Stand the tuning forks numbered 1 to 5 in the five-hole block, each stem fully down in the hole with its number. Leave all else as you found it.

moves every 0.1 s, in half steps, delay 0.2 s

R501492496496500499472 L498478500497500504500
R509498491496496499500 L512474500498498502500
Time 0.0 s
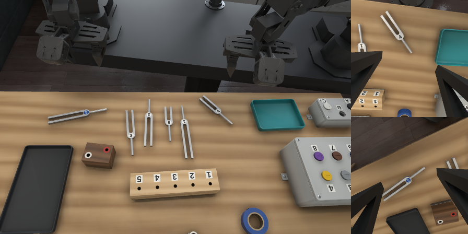C558 R451612355500600501600500492066 L551605344502600501600498491066

R524508481494490499500 L537466503500496500500
R544524468492484499500 L572460507503492496500
R567540455492478499500 L606452506505488491500
R583554444492474499500 L636456504508484487500
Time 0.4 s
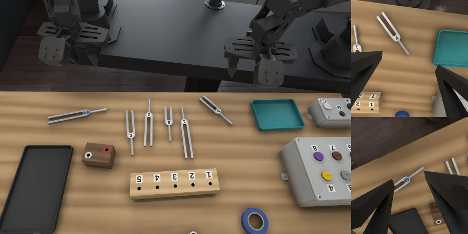C558 R453614354500600500600500495038 L556606345506600503600495492066

R595568439492470499500 L660466507510480485500
R597576439492472499500 L665472510512480484500
R589576440494474499500 L653476512510480487500
R574570448494480499500 L627482513507482489500
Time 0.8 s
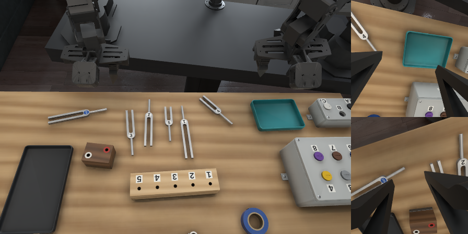C558 R466625346500600499600501509038 L578604346516598511599484501066

R557564456496486499500 L599486515505486493500
R538552469498492500500 L568486511501490496500
R525540476500494500500 L537484507
R516524484500496500500
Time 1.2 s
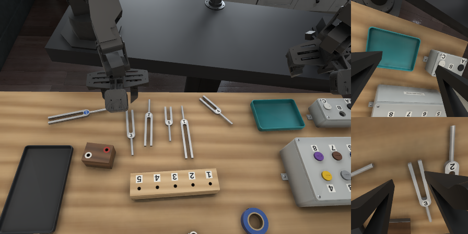C558 R475637341499600499598501518038 L596604348522596518597477508066

L506480501497498504500
R508498487
hold
hold
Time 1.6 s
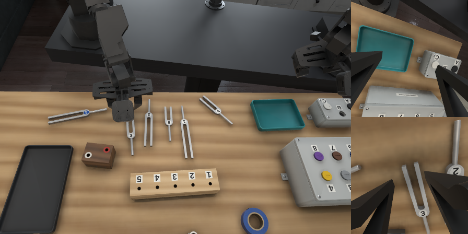C558 R476642340498600501598502520038 L598604348523596519597475509066

R509498491498500498500
R508508497
R510518499498502498500
R512524496
R510526499
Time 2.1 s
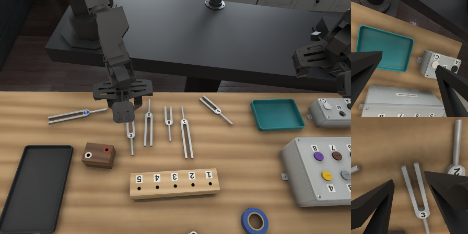C558 R476643340498600501598502520038 L598604348523596519597476509066

R508524499498500498500
R506518497
R504514497
hold
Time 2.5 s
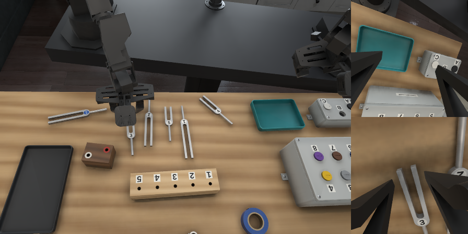C558 R477647340499600500598501519038 L598604348523596519597476509066

hold
hold
R502498500500500498462
hold
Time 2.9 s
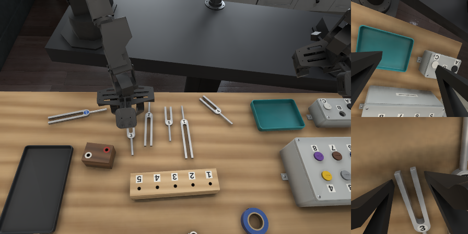C558 R477649339499600500598501519038 L598604348523596519597476509066

hold
R502498498
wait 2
R505464493493504493500
R508432487486512486500
R517396474484530470500
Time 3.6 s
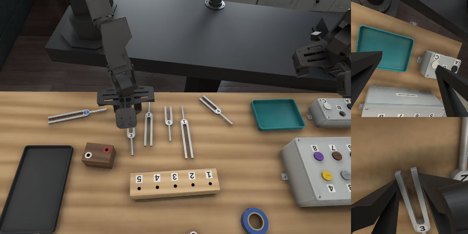C558 R477649339499600500598501519022 L598604348523596519597476509066

R525374458484548454500
R533372447492566437500
R540374436498578426500
R550386423507584420500
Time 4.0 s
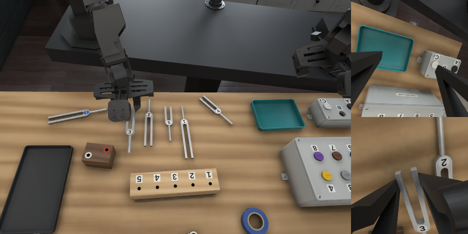C558 R480638337514599495599487503022 L598604348523596519597476509066

R555398414513584418500
R560400405517580413500
R565402398520576411500
R566404392524574408500
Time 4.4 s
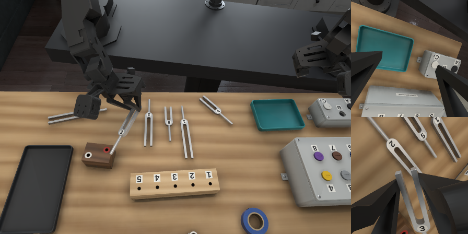C558 R487623327549586487577451459022 L598604348523596519597476509066

R568404388528570407500
R570406388530564407500
R570408390532560405500
R568412392536558404500
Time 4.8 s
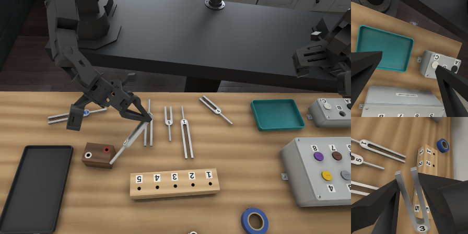C558 R497611312577558473524435428022 L598604348523596519597476509066

R565416396538554404500
R560426405536548408500
R549438417531540417500
R537452432529534430500
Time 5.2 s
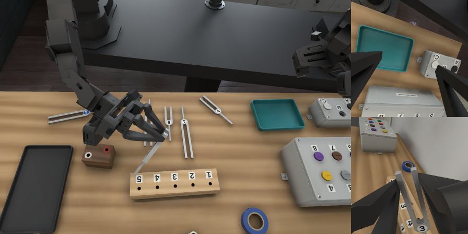C558 R507601296586524455469454417022 L598604348523596519597476509066

R527462446525528442500
R519476459518520457500
R512488470514514470500
R508494481508510481500
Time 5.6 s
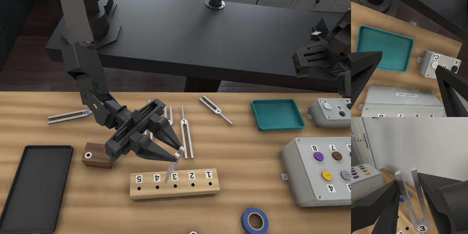C558 R513597286581502441442486420022 L598604348523596519597476509066

R504494487505506489500
R505488493499502494500
hold
R503480496
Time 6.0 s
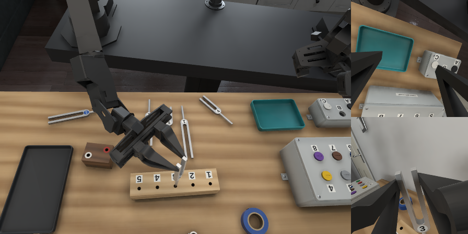C558 R514600284578499437437497422022 L598604348523596519597476509066

hold
R503476496
R501482494496500497500
R501488494497502496500
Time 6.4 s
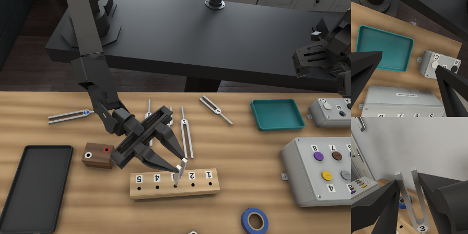C558 R514601284578499437437497422022 L598604348523596519597476509066

R499492492
R499490492
R499490494
R499486494
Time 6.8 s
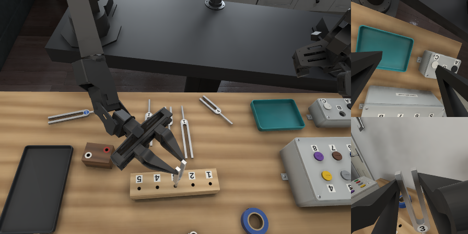C558 R514603283577500436436498423022 L598604348523596519597476509066

R499482494496502497500
hold
hold
hold
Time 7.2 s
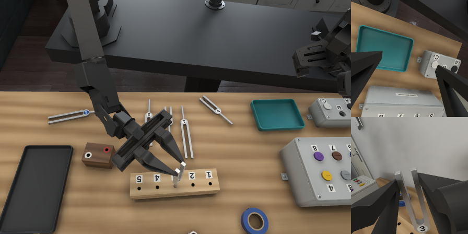C558 R514604283577500436436498423022 L598604348523596519597476509066

R501486496498500498500
R501492496
R501496496
R502498498498500498500
R504500501
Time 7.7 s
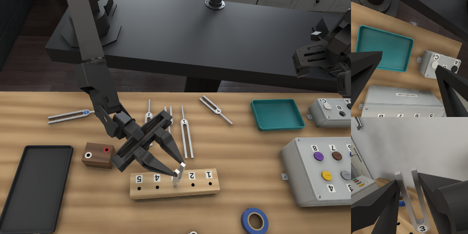C558 R514605283577500436436499423022 L598604348523596519597476509066

R505504505494500499500
R505512507492498499500
R505516507492498499500
R504514503
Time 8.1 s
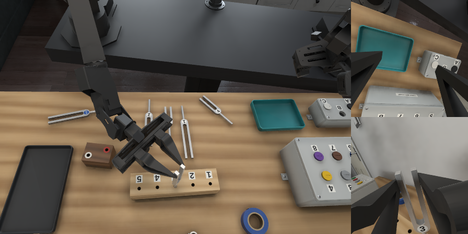C558 R514608283577500436436498423022 L598604348522596519597476509066

R504508499494500497500
R504500497
R505494495494500497500
hold
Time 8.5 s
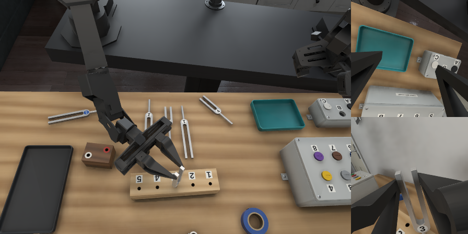C558 R514612283577499436436497423022 L598604348522596519597476509066

hold
R504484497494500497515
hold
R504484497
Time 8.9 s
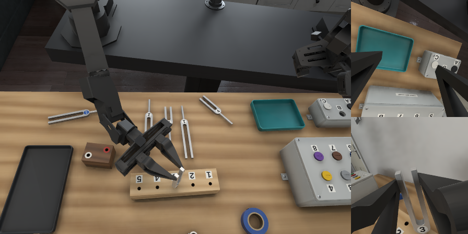C558 R514613283577498436436497423022 L598604348522596519597476509066

hold
hold
hold
R489458510494498501500
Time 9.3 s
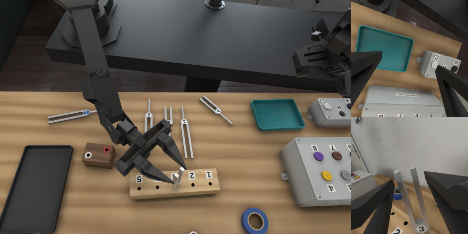C558 R514613283577498436436496423037 L598604348522596519597476509066

R473438524491496507500
R464420545485486522500
R460402560473474536500
R466418579465460555500
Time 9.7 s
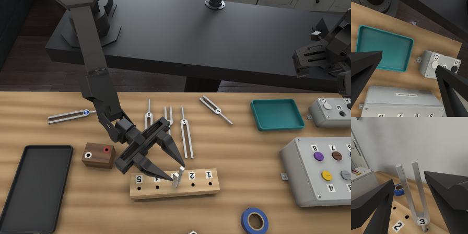C558 R512612287579502438439493421037 L598604348522596519597476509066

R475442596461448570500
R486468607458440580500
R493486610457436586500
R496498605455436589500
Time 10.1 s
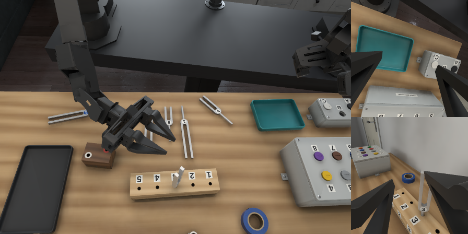C558 R508606300588522458468463413037 L598604348522596519597476509066

R499504599453434589500
R503512594451432589500
R502520593449430590500
R502526587449428588500
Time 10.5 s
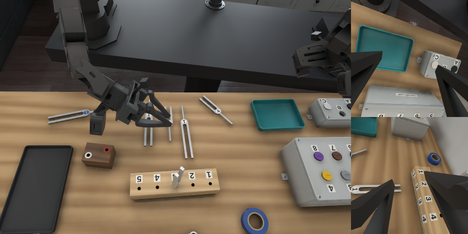C558 R507612318579559482524444420037 L598604348522596519597476509066

R499534583451428585500
R496552579455424585500
R495566571457422582500
R498564561460426576500
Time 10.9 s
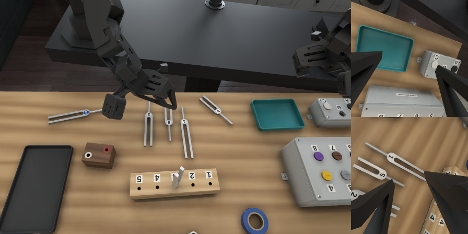C558 R507622332547588492576455453037 L598604348522596519597476509066

R500560548463432568500
R501558536469442557500
R503552526476450546500
R505540509484466530500
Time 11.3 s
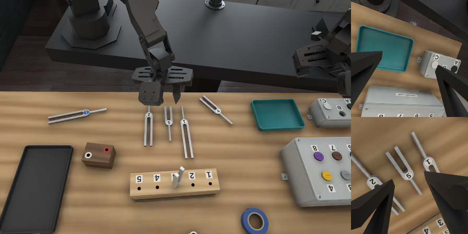C558 R507633342513598486599486494037 L598604348522596519597476509066

R508530499490480517500
hold
R507502491
hold
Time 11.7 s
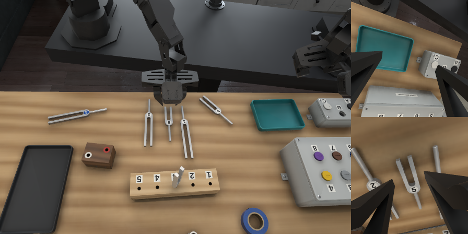C558 R507640344501598482600501510037 L598604348522596519597476509066

hold
R505502495498500498500
R502512500500500500500
R502522500
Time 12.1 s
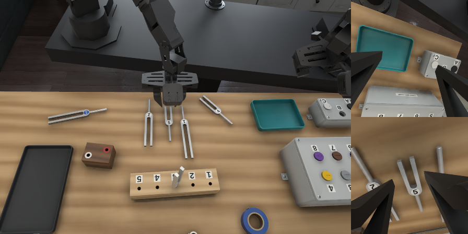C558 R507641344501598481599501510037 L598604348522596519597476509066

R500526502
R502526500
R502524500
R504518497
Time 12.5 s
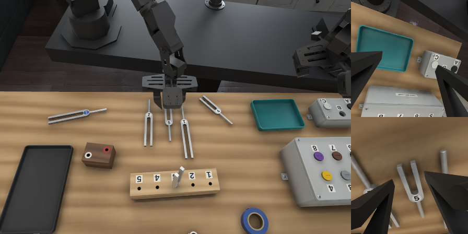C558 R507645344500598482599502510037 L598604348522596519597476509066

R504512497
R504506497
hold
hold
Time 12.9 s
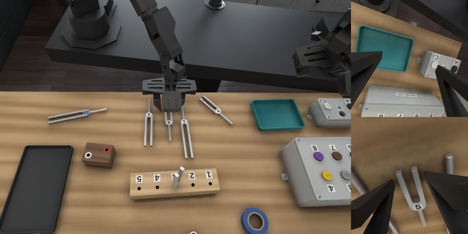C558 R507648344500598482599502510037 L598604348522596519597476509066

R502496500498500498462
hold
hold
R500496498
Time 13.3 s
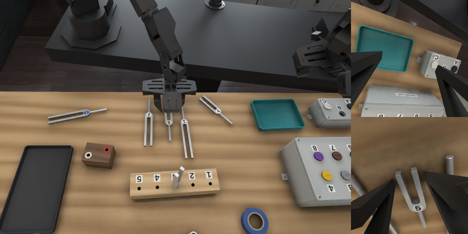C558 R508648344501598482599501510022 L598604348522596519597476509066

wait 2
R501464494492494497500
R504432487485486496500
R504402471476466503500
R508384455467446510500
R502386441461428525500
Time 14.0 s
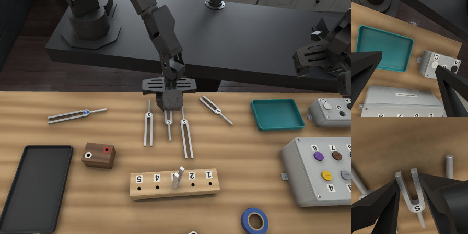C558 R507644343501598478599503517022 L598604348522596519597476509066

R501390429459418538500
R491402418460416550500
R486414411462416560500
R481416404464420565500
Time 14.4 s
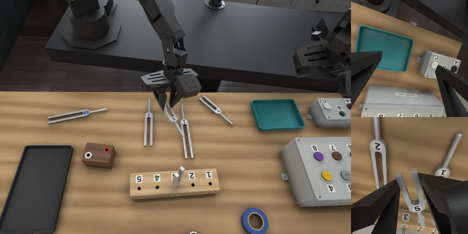C558 R505632334494592461579528555022 L598604348522596519597476509066

R479416400465424571500
R476420396468430577500
R474420393471434583500
R471422389473440586500
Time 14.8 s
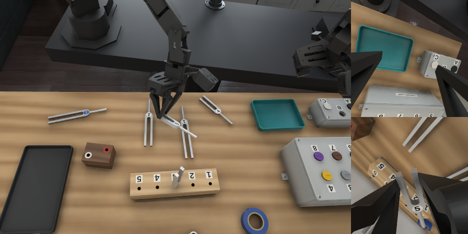C558 R502622320483579441529561573022 L598604348522596519597476509066

R471422389474444590500
R471426391476450594500
R474428395479454598500
R476432398483460601500
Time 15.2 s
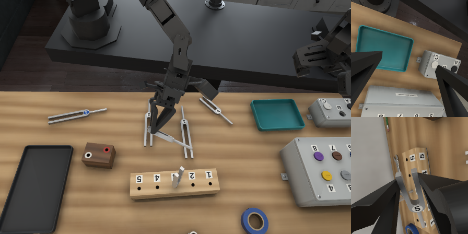C558 R497612304471559425469569566022 L598604348522596519597476509066

R479436404485466601500
R481444416487474597500
R482452426488480588500
R486462441490484574500
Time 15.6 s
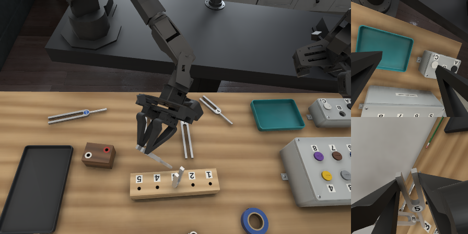C558 R493606290462535414423539550022 L598604348522596519597476509066

R490470453492488562500
R492480467494492545500
R495488476496496533500
R498492484496498519500
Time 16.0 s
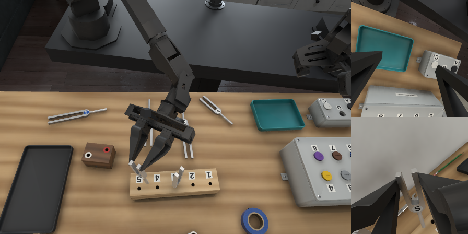C558 R491604282459518411410507543022 L598604348522596519597476509066

R501492490
hold
R499482494496500501500
hold
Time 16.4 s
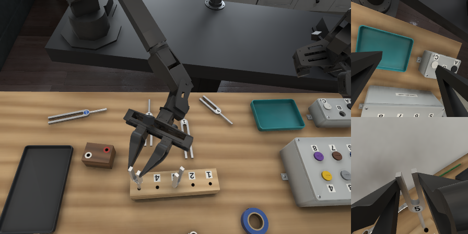C558 R491607281459516410409498542022 L598604348522596519597476509066

hold
R499484494
R501490494496500501500
R501494494
R501494494496500501500
R501488496496500501500
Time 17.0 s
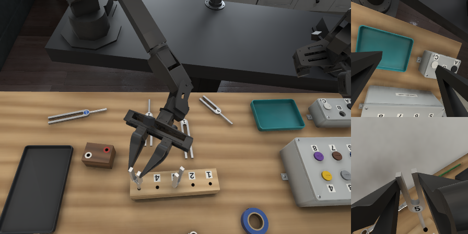C558 R491608281459516410409497542022 L598604348522596519597476509066

R501486496
hold
hold
hold
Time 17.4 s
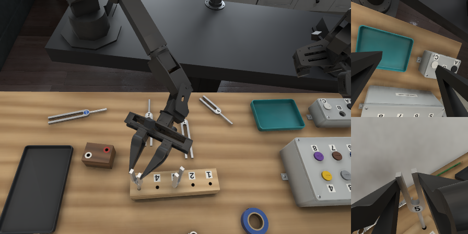C558 R491610281459516410409496541022 L598604348522596519597476509066

hold
R501484496496500501500
R501490496
R502494498498500500500
R500494498498500500500
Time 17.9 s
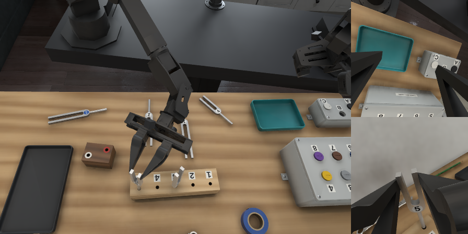C558 R491610281459516410409496541022 L598604348522596519597476509066

R500492498
R500494498498500500500
R498502498
R496510499496500501500
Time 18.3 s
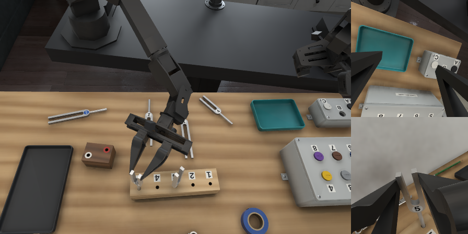C558 R491611281459516410409496541022 L598604348522596519597476509066

R494518499496500499500
R494522499
R496520499496502499500
R497516496
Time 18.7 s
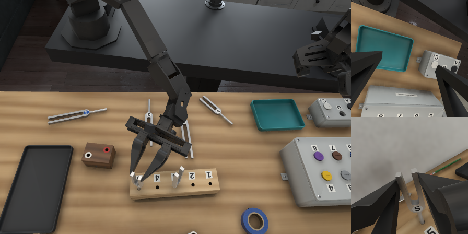C558 R491616281459516410409497541022 L598604348522596519597476509066

R499508496
R501500496496500501500
hold
hold
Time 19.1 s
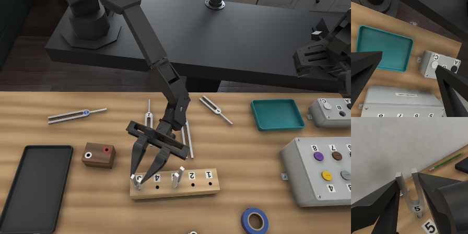C558 R491619281459516410409497541022 L598604348522596519597476509066

hold
R502472498496500497500
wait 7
R503472496496500497515
hold
hold
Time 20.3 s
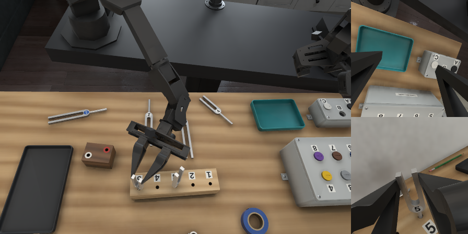C558 R491619281459515410409496541033 L598604348522596519597476509066

R503472496
hold
hold
hold
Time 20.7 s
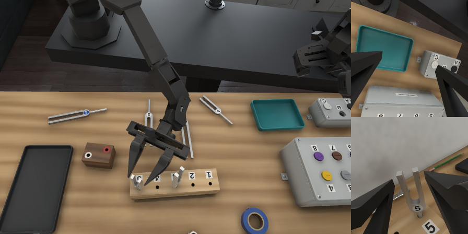C558 R491619281459515410409496541037 L598604348522596519597476509066

hold
hold
hold
hold
hold
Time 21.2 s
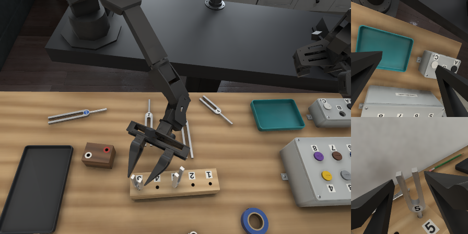C558 R491619281459515410409496541037 L598604348522596519597476509066

R510462517500500498500
R517452536506498499500
R524446557524502499500
R527438569540504497500
R520456576562506494500
R509478580579506489500
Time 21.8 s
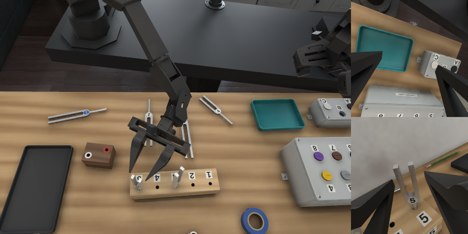C558 R492619286457523413409490541037 L598604348522596519597476509066

R502496578590500482500
R504504574593494473500
R501510570592486463500
R499516567589480456500
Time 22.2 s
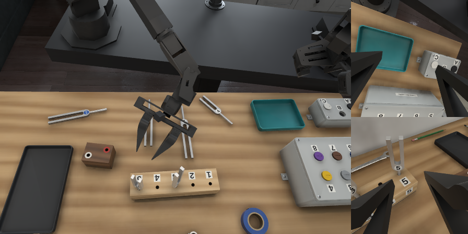C558 R494622300456561434410470532037 L598604348522596519597476509066

R496534563582480453500
R494546557574480452500
R496548549561484456500
R499542538547488461500
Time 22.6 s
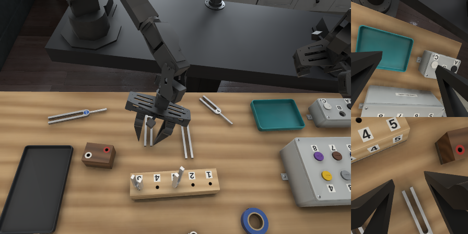C558 R493632312477593472403477505037 L598604348522596519597476509066

R503534522531494472500
R507526509518498483500
R508514501509500491500
hold
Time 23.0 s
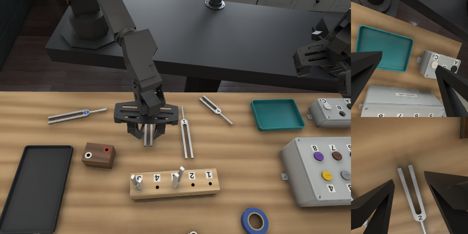C558 R492640317497600496400497494037 L598604348522596519597476509066

hold
hold
R505494489
R505504491496498497500
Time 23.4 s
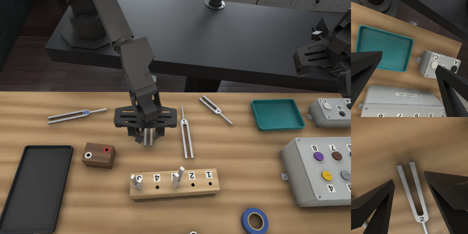C558 R493642318499600500400499494037 L598604348522596519597476509066

R507514493496498499500
R506520497498498498500
R504524501
R504520501
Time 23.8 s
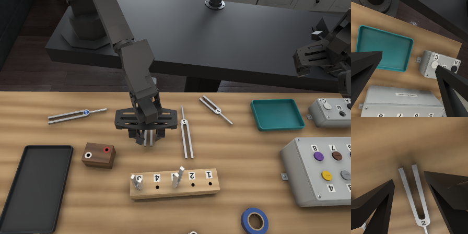C558 R493645318499600499400499493037 L598604348522596519597476509066

R504512499
R506506499
R506502499
hold
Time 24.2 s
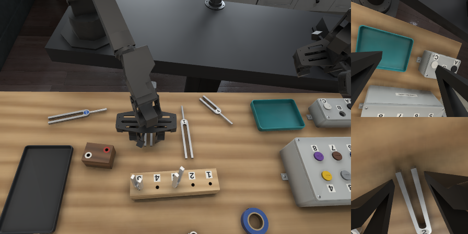C558 R493648318499600500400499493037 L598604348522596519597476509066

hold
R506494499498500498462
hold
hold
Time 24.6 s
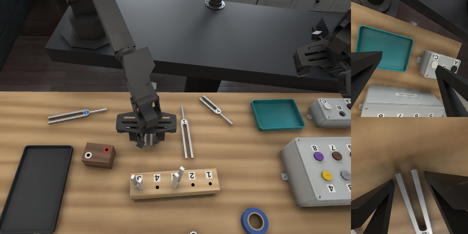C558 R492649318499600500400499493031 L598604348522596519597476509066

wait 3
R508460497490498497500
R511424492482500498500
R518388485465500507500
R532358471448502517500
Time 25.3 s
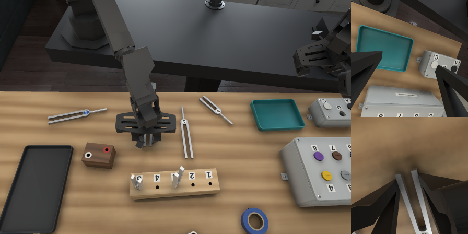C558 R492648318498600498400498494022 L598604348522596519597476509066

R547342459429504526500
R562334451415504530500
R570336438405504527500
R576344431400502521500
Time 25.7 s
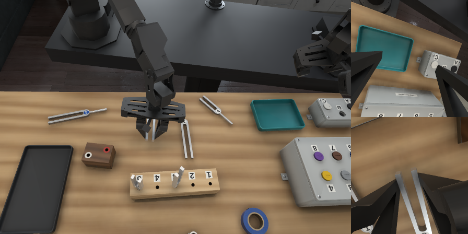C558 R497631314483594470402483501022 L598604348522596519597476509066

R573348428397502514500
R574350423396500506500
R574362421397496500500
R573372424400494495500
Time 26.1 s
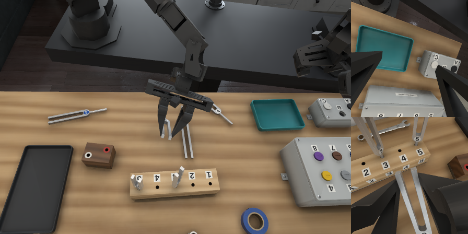C558 R508611304472563428404477517022 L598604348522596519597476509066

R565386427408490492500
R557402432418488491500
R546424439432486491500
R539444446445488493500
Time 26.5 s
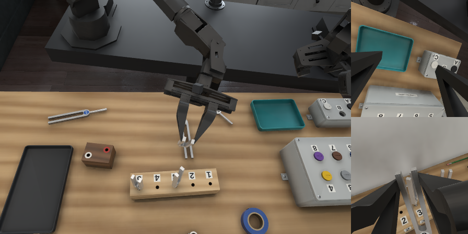C558 R518596293476522405403491522022 L598604348522596519597476509066

R526464456461490495500
R517478463473494498500
R511484474
R508486483
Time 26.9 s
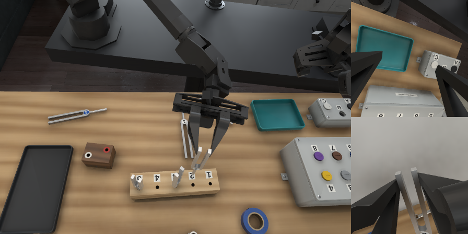C558 R523593286482500402402498518022 L598604348522596519597476509066

hold
hold
hold
hold
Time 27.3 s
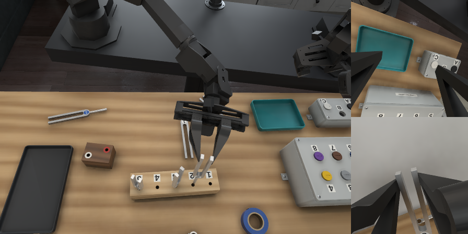C558 R524595284482498402402498518022 L598604348522596519597476509066

R503480496494498499500
R503488496494498501500
R505492495
R504494497
R504490497496500501500
hold
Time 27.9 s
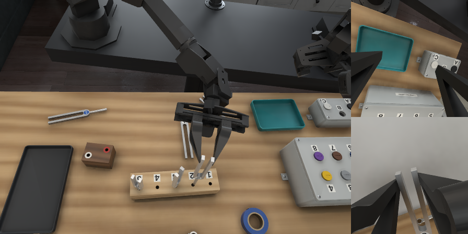C558 R524597284483498401401497517022 L598604348522596519597476509066

R502480498
R502476498494500499500
hold
hold
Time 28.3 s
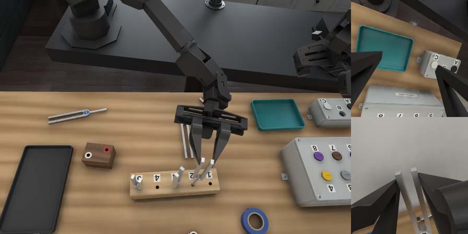C558 R524598284483498401401496517022 L598604348522596519597476509066

R502480498
R502484498496500499500
R502488498
R502488498496500499500
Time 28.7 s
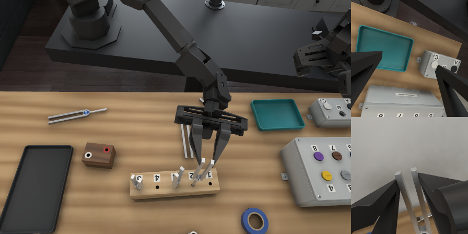C558 R524599284484498401401495516022 L598604348522596519597476509066

R502488498
R500488498498500500500
R500484498
hold
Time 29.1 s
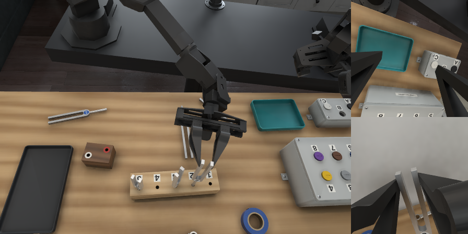C558 R525601284484498401401495516022 L598604348522596519597476509066

hold
R496492499496500499500
R492502497496500497500
R490514497495500495500
R488518498
R492516497496502497500
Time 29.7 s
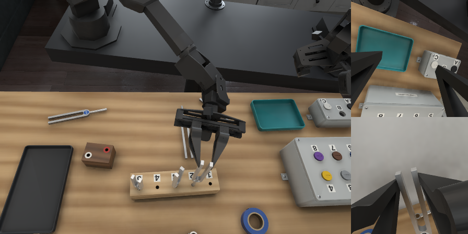C558 R524603284484498401401496516022 L598604348522596519597476509066

R494512497
R496506497
R497496496
R497488496
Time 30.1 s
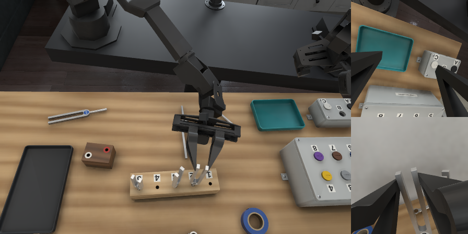C558 R524608284484498401401497516022 L598604348522596519597476509066

hold
hold
R502468500496500497500
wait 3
R502468500496500497515
hold
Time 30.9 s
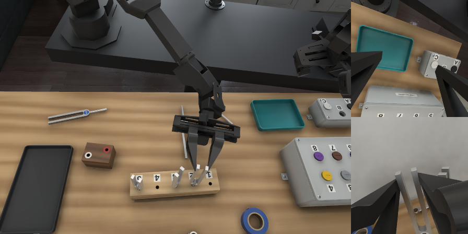C558 R524608284484497401401497516022 L598604348522596519597476509066

hold
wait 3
R505456520500500498500
R505446540504502499500
R508440557516510498500
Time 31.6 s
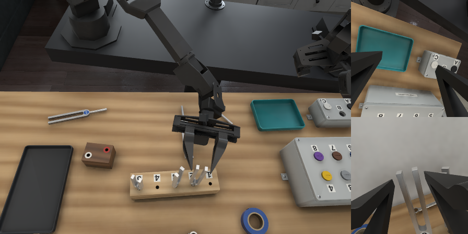C558 R524608284484498401401497516037 L598604348522596519597476509066

R511434567530518496500
R505456570548524494500
R501480564565528491500
R493502555577524488500
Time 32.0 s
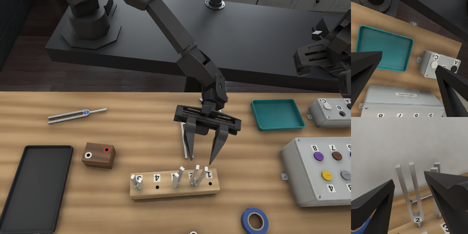C558 R524608292477511403403489521037 L598604348522596519597476509066

R489518550587518486500
R488536548592510482500
R490546546596502479500
R491548542597492473500
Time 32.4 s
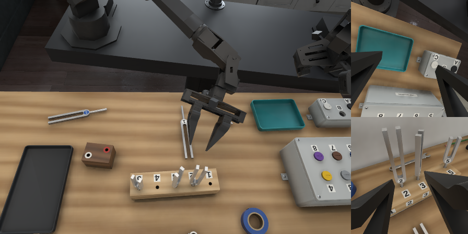C558 R523617302466552422406476525037 L598604348522596519597476509066

R495550537595484469500
R498552531586480464500
R503550526576480464500
R507542521562482463500
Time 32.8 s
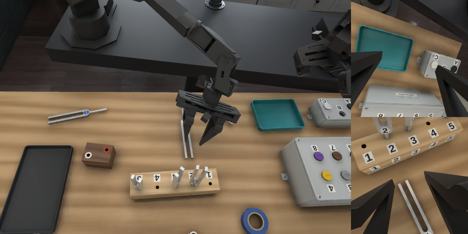C558 R521628309477589460403477505037 L598604348522596519597476509066

R508536517548484469500
R510528511531490478500
R509520505518494485500
R510508501
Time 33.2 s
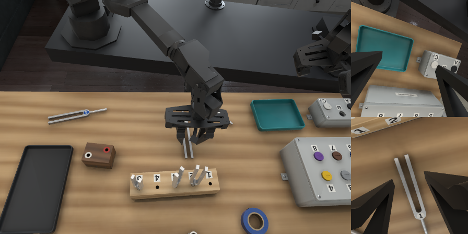C558 R521638313495600493401495489037 L598604348522596519597476509066

hold
hold
hold
R505496495498500498500
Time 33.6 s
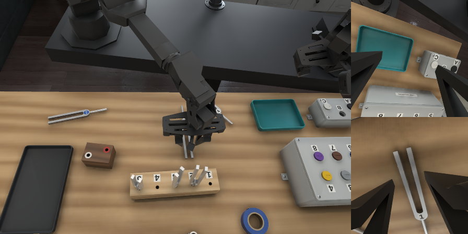C558 R521642314499600499401499487037 L598604348522596519597476509066

R504508497
R504516497500502498500
R504518497
R502520500
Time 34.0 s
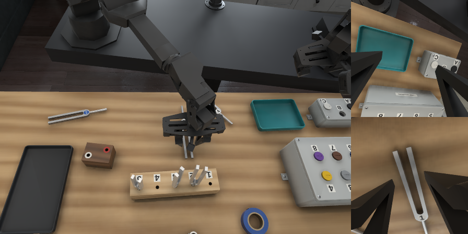C558 R522643314499600499401499487037 L598604348522596519597476509066

R502516498498500498500
R502510498
R502504498
hold
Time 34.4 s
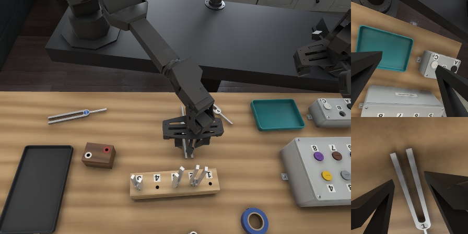C558 R522647315499600500401499488037 L598604348522596519597476509066

R503496496
hold
R503492496498500498462
hold
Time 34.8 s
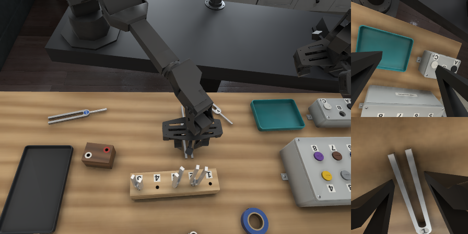C558 R521649315499600500401499488037 L598604348522596519597476509066

hold
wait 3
R507452493490500497500
R511412490479502497500
R513374478458508506500
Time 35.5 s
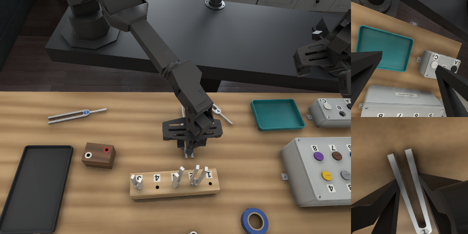C558 R521649315499600500401499488022 L598604348522596519597476509066

R519338463437514510500
R525322448414518518500
R530320437398520520500
R535326427387520517500
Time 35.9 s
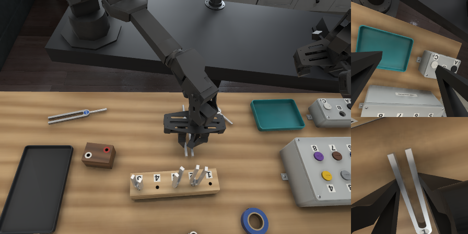C558 R522637311491598481401490496022 L598604348522596519597476509066

R538332420383518512500
R539332416379512502500
R539334416381506498500
R536356423389498497500
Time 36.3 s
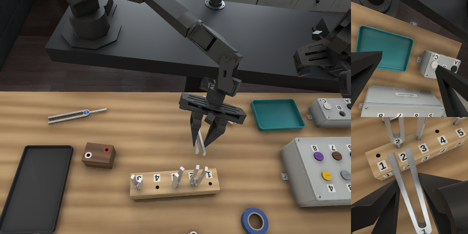C558 R526617301475570434403482518022 L598604348522596519597476509066

R529380432403492499500
R527408446419488501500
R523436459438486504500
R516462472454486506500
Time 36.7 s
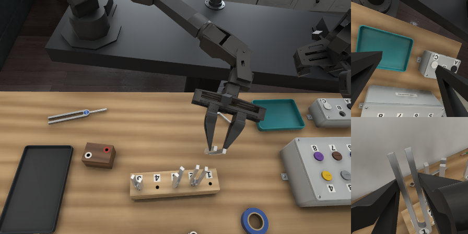C558 R531599290475523406403497525022 L598604348522596519597476509066

R511478480469488506500
R506490487
R503498494
R502494498496498503500
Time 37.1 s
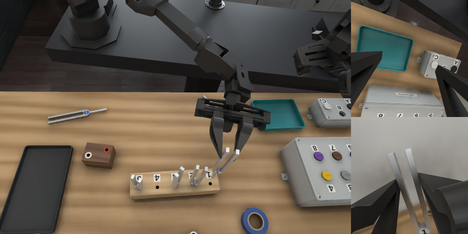C558 R534595285481500402402500519022 L598604348522596519597476509066

R500490498
hold
hold
R500490498
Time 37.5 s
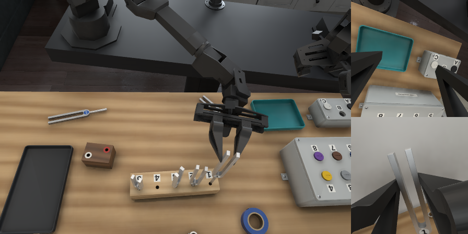C558 R534597285482499402402498518022 L598604348522596519597476509066

R502496498
R502498498
R502496500
R502490500
R500488500
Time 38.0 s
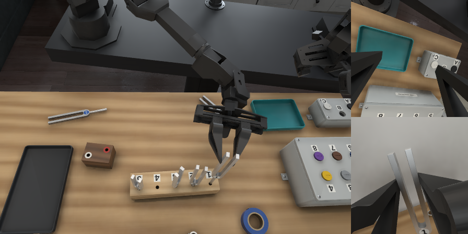C558 R534599285482499402402498518022 L598604348522596519597476509066

hold
hold
R500482500496500499500
hold
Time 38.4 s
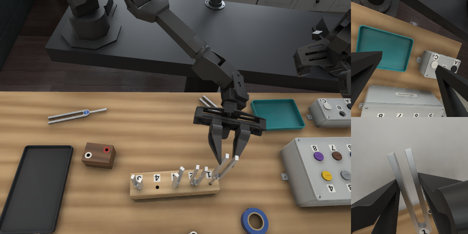C558 R535600285483499402402498517022 L598604348522596519597476509066

hold
R502482500
hold
hold
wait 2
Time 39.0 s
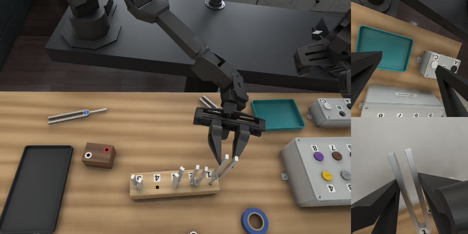C558 R535601285483499402402497517022 L598604348522596519597476509066

R502480500
R502486500
R502490500496500499500
R502492500
R500496500
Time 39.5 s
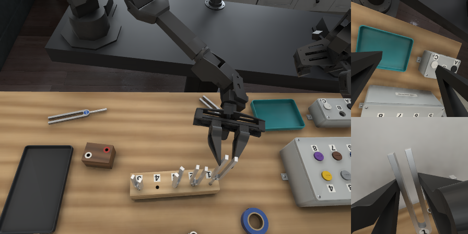C558 R535602285483499401402497517022 L598604348522596519597476509066

R496502501
R496508501
R496514499496502499500
R496514499496502499500
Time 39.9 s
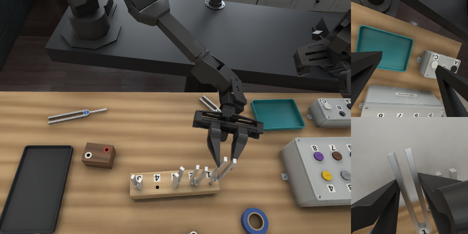C558 R535605285483499401401498517022 L598604348522596519597476509066

R498510498
R498500498494500499500
R500494498
hold
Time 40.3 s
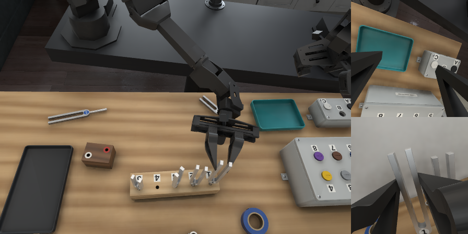C558 R534609285483499402402498517022 L598604348522596519597476509066

hold
R502466500496500497500
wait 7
R502466500496500497515
hold
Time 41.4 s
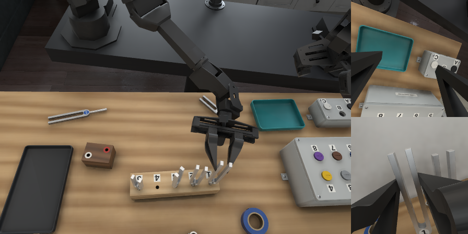C558 R535609285483498401401498517022 L598604348522596519597476509066

hold
hold
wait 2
R507456519501498492500
R512450543506496483500
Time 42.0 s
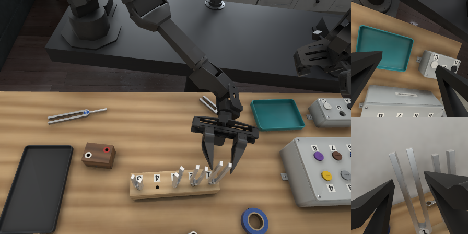C558 R535609285483498401401498517037 L598604348522596519597476509066

R517444568515498460500
R522434586520502435500
R521446598529508413500
R516466603537516400500
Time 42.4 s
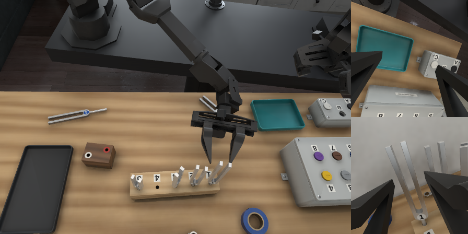C558 R536610292483509402402510518037 L598604348522596519597476509066

R510482608542526395500
R507492610546534395500
R505500614549540397500
R505502616549546399500
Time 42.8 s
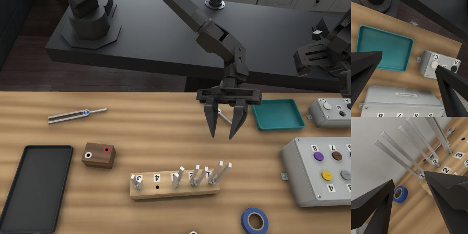C558 R537613309484540410423552537037 L598604348522596519597476509066

R505504614550552405500
R505508610552558408500
R504512606553566414500
R506514602554572420500
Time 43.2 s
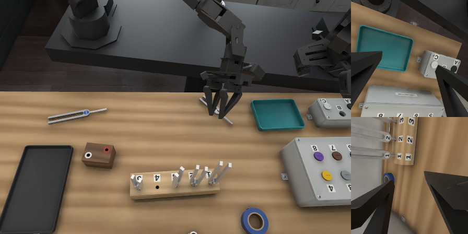C558 R538620327489571430471565571037 L598604348522596519597476509066

R507516598557576428500
R509520594558578436500
R507530580555578446500
R503538568551574459500
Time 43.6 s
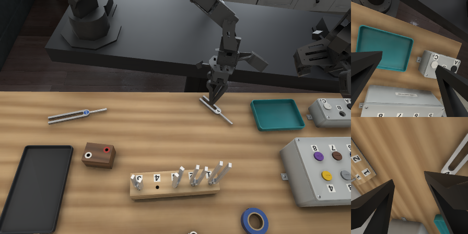C558 R538629344497592460528539588037 L598604348522596519597476509066

R501536552544564470500
R501534540535552477500
R505530522524536485500
R507526509515522492500
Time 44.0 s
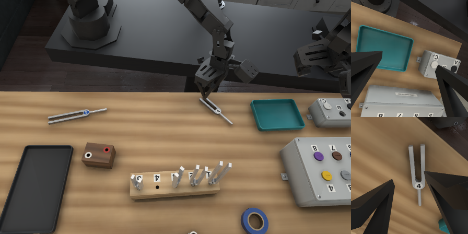C558 R538636354505599485564509576037 L598604348522596519597476509066

R508512501507510495500
hold
hold
hold
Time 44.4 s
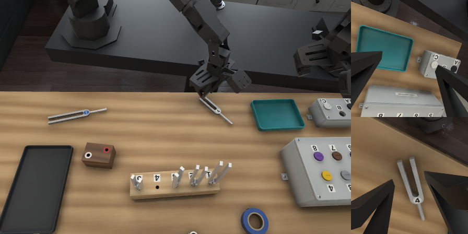C558 R538641356505600492571502570037 L598604348522596519597476509066

R503500496500502498500
R500512498
R500520498
R498524498
R500522498
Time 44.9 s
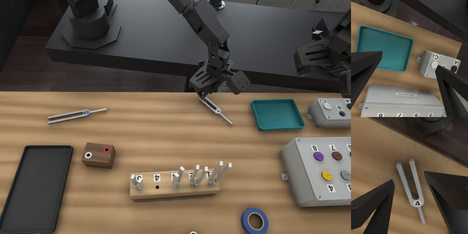C558 R538643356505600492571502570037 L598604348522596519597476509066

R500520498
R501514496
R501508496
R501502496
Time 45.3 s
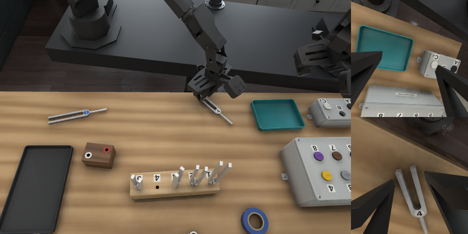C558 R538647357505600492571501570037 L598604348522596519597476509066

hold
hold
R501494496500500498462
hold
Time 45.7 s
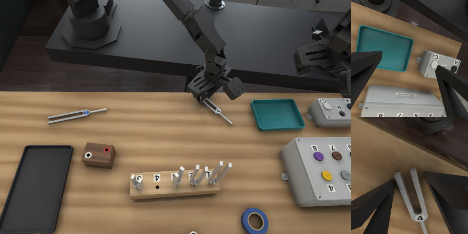C558 R538648357505600492571501570037 L598604348522596519597476509066

hold
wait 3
R505458491491494495500
R506426485481486494500
R498400472466468499500
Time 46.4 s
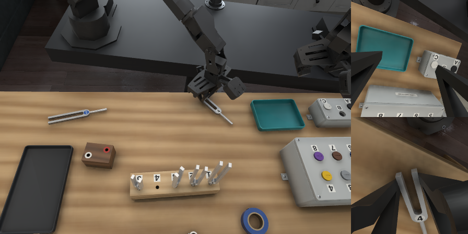C558 R538648357506600493571501570022 L598604348522596519597476509066

R494380458448452505500
R482378442436434519500
R472382427428424532500
R460382409423422543500
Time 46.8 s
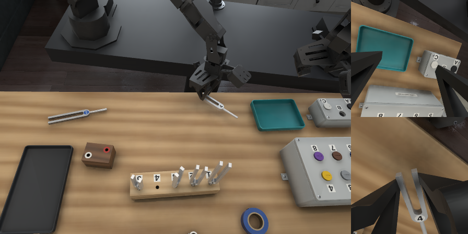C558 R535637352503596473553521582022 L598604348522596519597476509066

R450380396422424551500
R444380386423426559500
R442382383426430564500
R439384379429436570500
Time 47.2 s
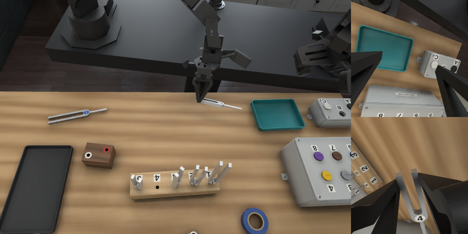C558 R527624337497579438502562579022 L598604348522596519597476509066

R439388375431440576500
R439402373436442583500
R439416373441446589500
R442418371444452592500
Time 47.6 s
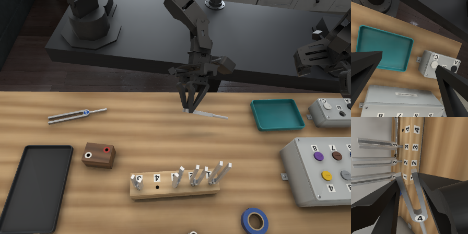C558 R518612318495550414447572545022 L598604348522596519597476509066

R448422370444456592500
R456436379449462590500
R461448390457468582500
R471458407465474571500
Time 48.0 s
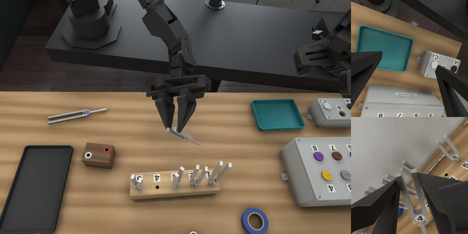C558 R508602298500522402409541509022 L598604348522596519597476509066

R482468424471478558500
R488480441478484543500
R494490454484488528500
R498496470490494517500
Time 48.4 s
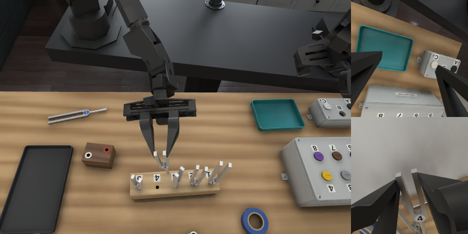C558 R503600285507508401400506493022 L598604348522596519597476509066

R502496482
R505490489
R505484493
hold
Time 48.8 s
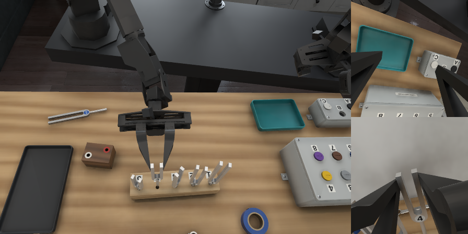C558 R502603282509507401400498491022 L598604348522596519597476509066

hold
R503480494
R501486496494500499500
R501488496
R501488496
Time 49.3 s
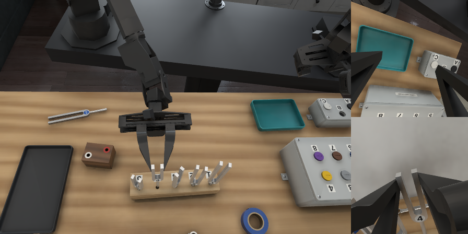C558 R502604282509507401400497490022 L598604348522596519597476509066

R501490496494500499500
R501488496
R501486496
hold
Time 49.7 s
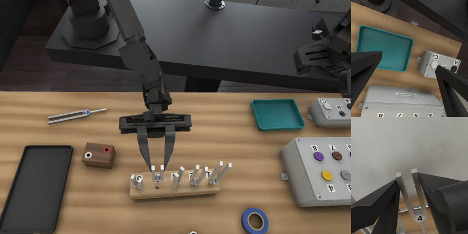C558 R502605282509507401401497490022 L598604348522596519597476509066

hold
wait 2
R501482496
R501484496496500501500
hold
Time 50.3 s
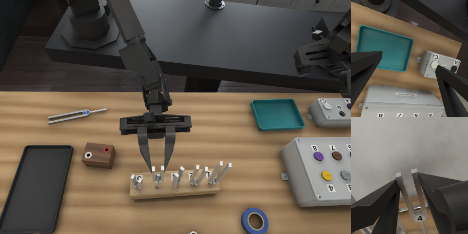C558 R502605282510506401401497490022 L598604348522596519597476509066

hold
R501486496
R501492496
R501494496498500500500
R501494496
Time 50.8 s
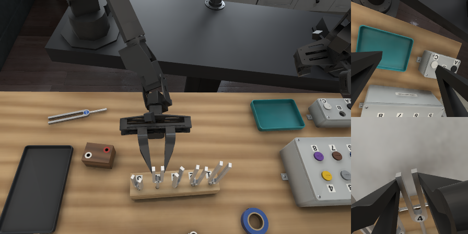C558 R503606282510507401401496490022 L598604348522596519597476509066

R501492496
R501492496498500500500
R501490496
hold
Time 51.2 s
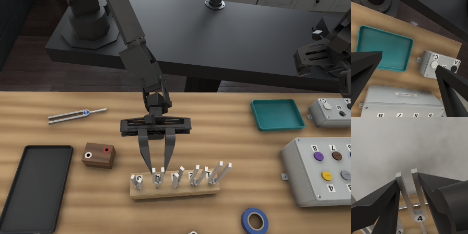C558 R503608282510508401401495490022 L598604348522596519597476509066

hold
hold
R497494496496500499500
R496504497
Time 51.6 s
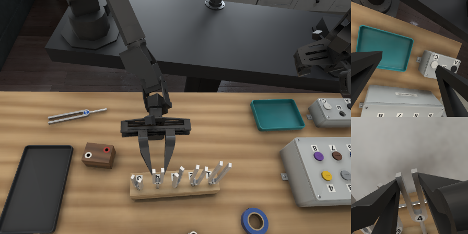C558 R503609282510508401401495490022 L598604348522596519597476509066

R495512495496500497500
R495516495
R497514496
R497510496
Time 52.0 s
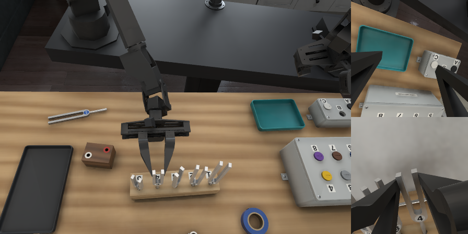C558 R503612282510508401401496489022 L598604348522596519597476509066

R499502496
R499498496
R499490494496502497500
hold
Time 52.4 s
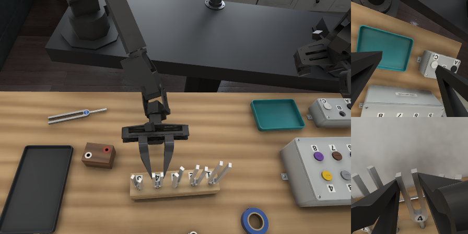C558 R502615282510508401401496490022 L598604348522596519597476509066

hold
R502472498496500497500
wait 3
R502472498496500499515
hold
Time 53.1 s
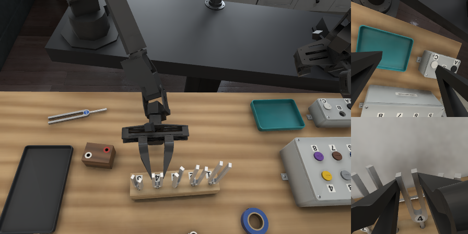C558 R502615282510507401401496490022 L598604348522596519597476509066

hold
hold
R504472497
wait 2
R502456514496498497500
R501440534494496497500
R500422557494492497500
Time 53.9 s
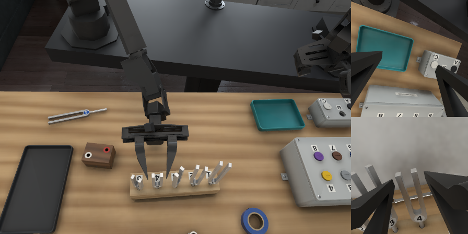C558 R502616282509508401401496490037 L598604348522596519597476509066

R504402572493490495500
R501390585491490495500
R498386591491490493500
R496388589491490493500
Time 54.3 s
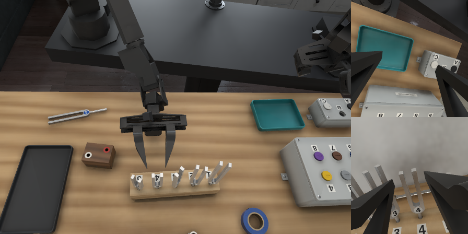C558 R502610290513509401401496487037 L599604348522596519597476509066

R495396581491490493528
R495416567491492493500
R495436553
R497454535
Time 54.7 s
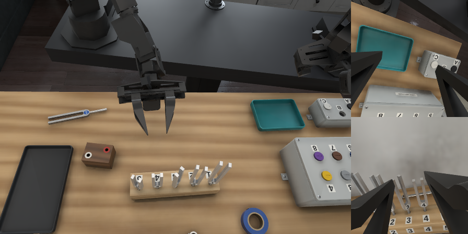C558 R501598303518506402402497482058 L599604348522596518597476509066

hold
hold
hold
hold
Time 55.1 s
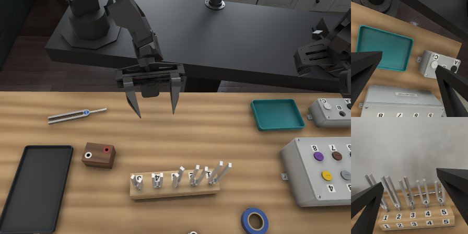C558 R501595309520506402402497480065 L598604348522596518597476509066

hold
hold
hold
hold
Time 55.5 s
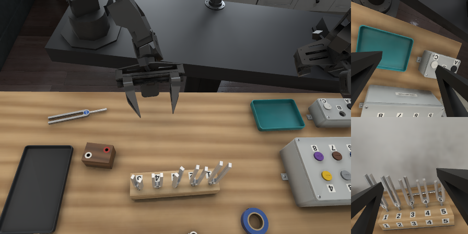C558 R501595309520506402402497480065 L598604348522596518597476509066

hold
hold
hold
hold
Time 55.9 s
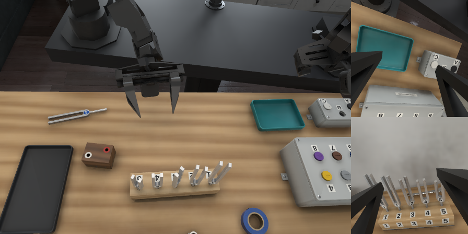C558 R501595309520506402402497480065 L598604348522596518597476509066

done
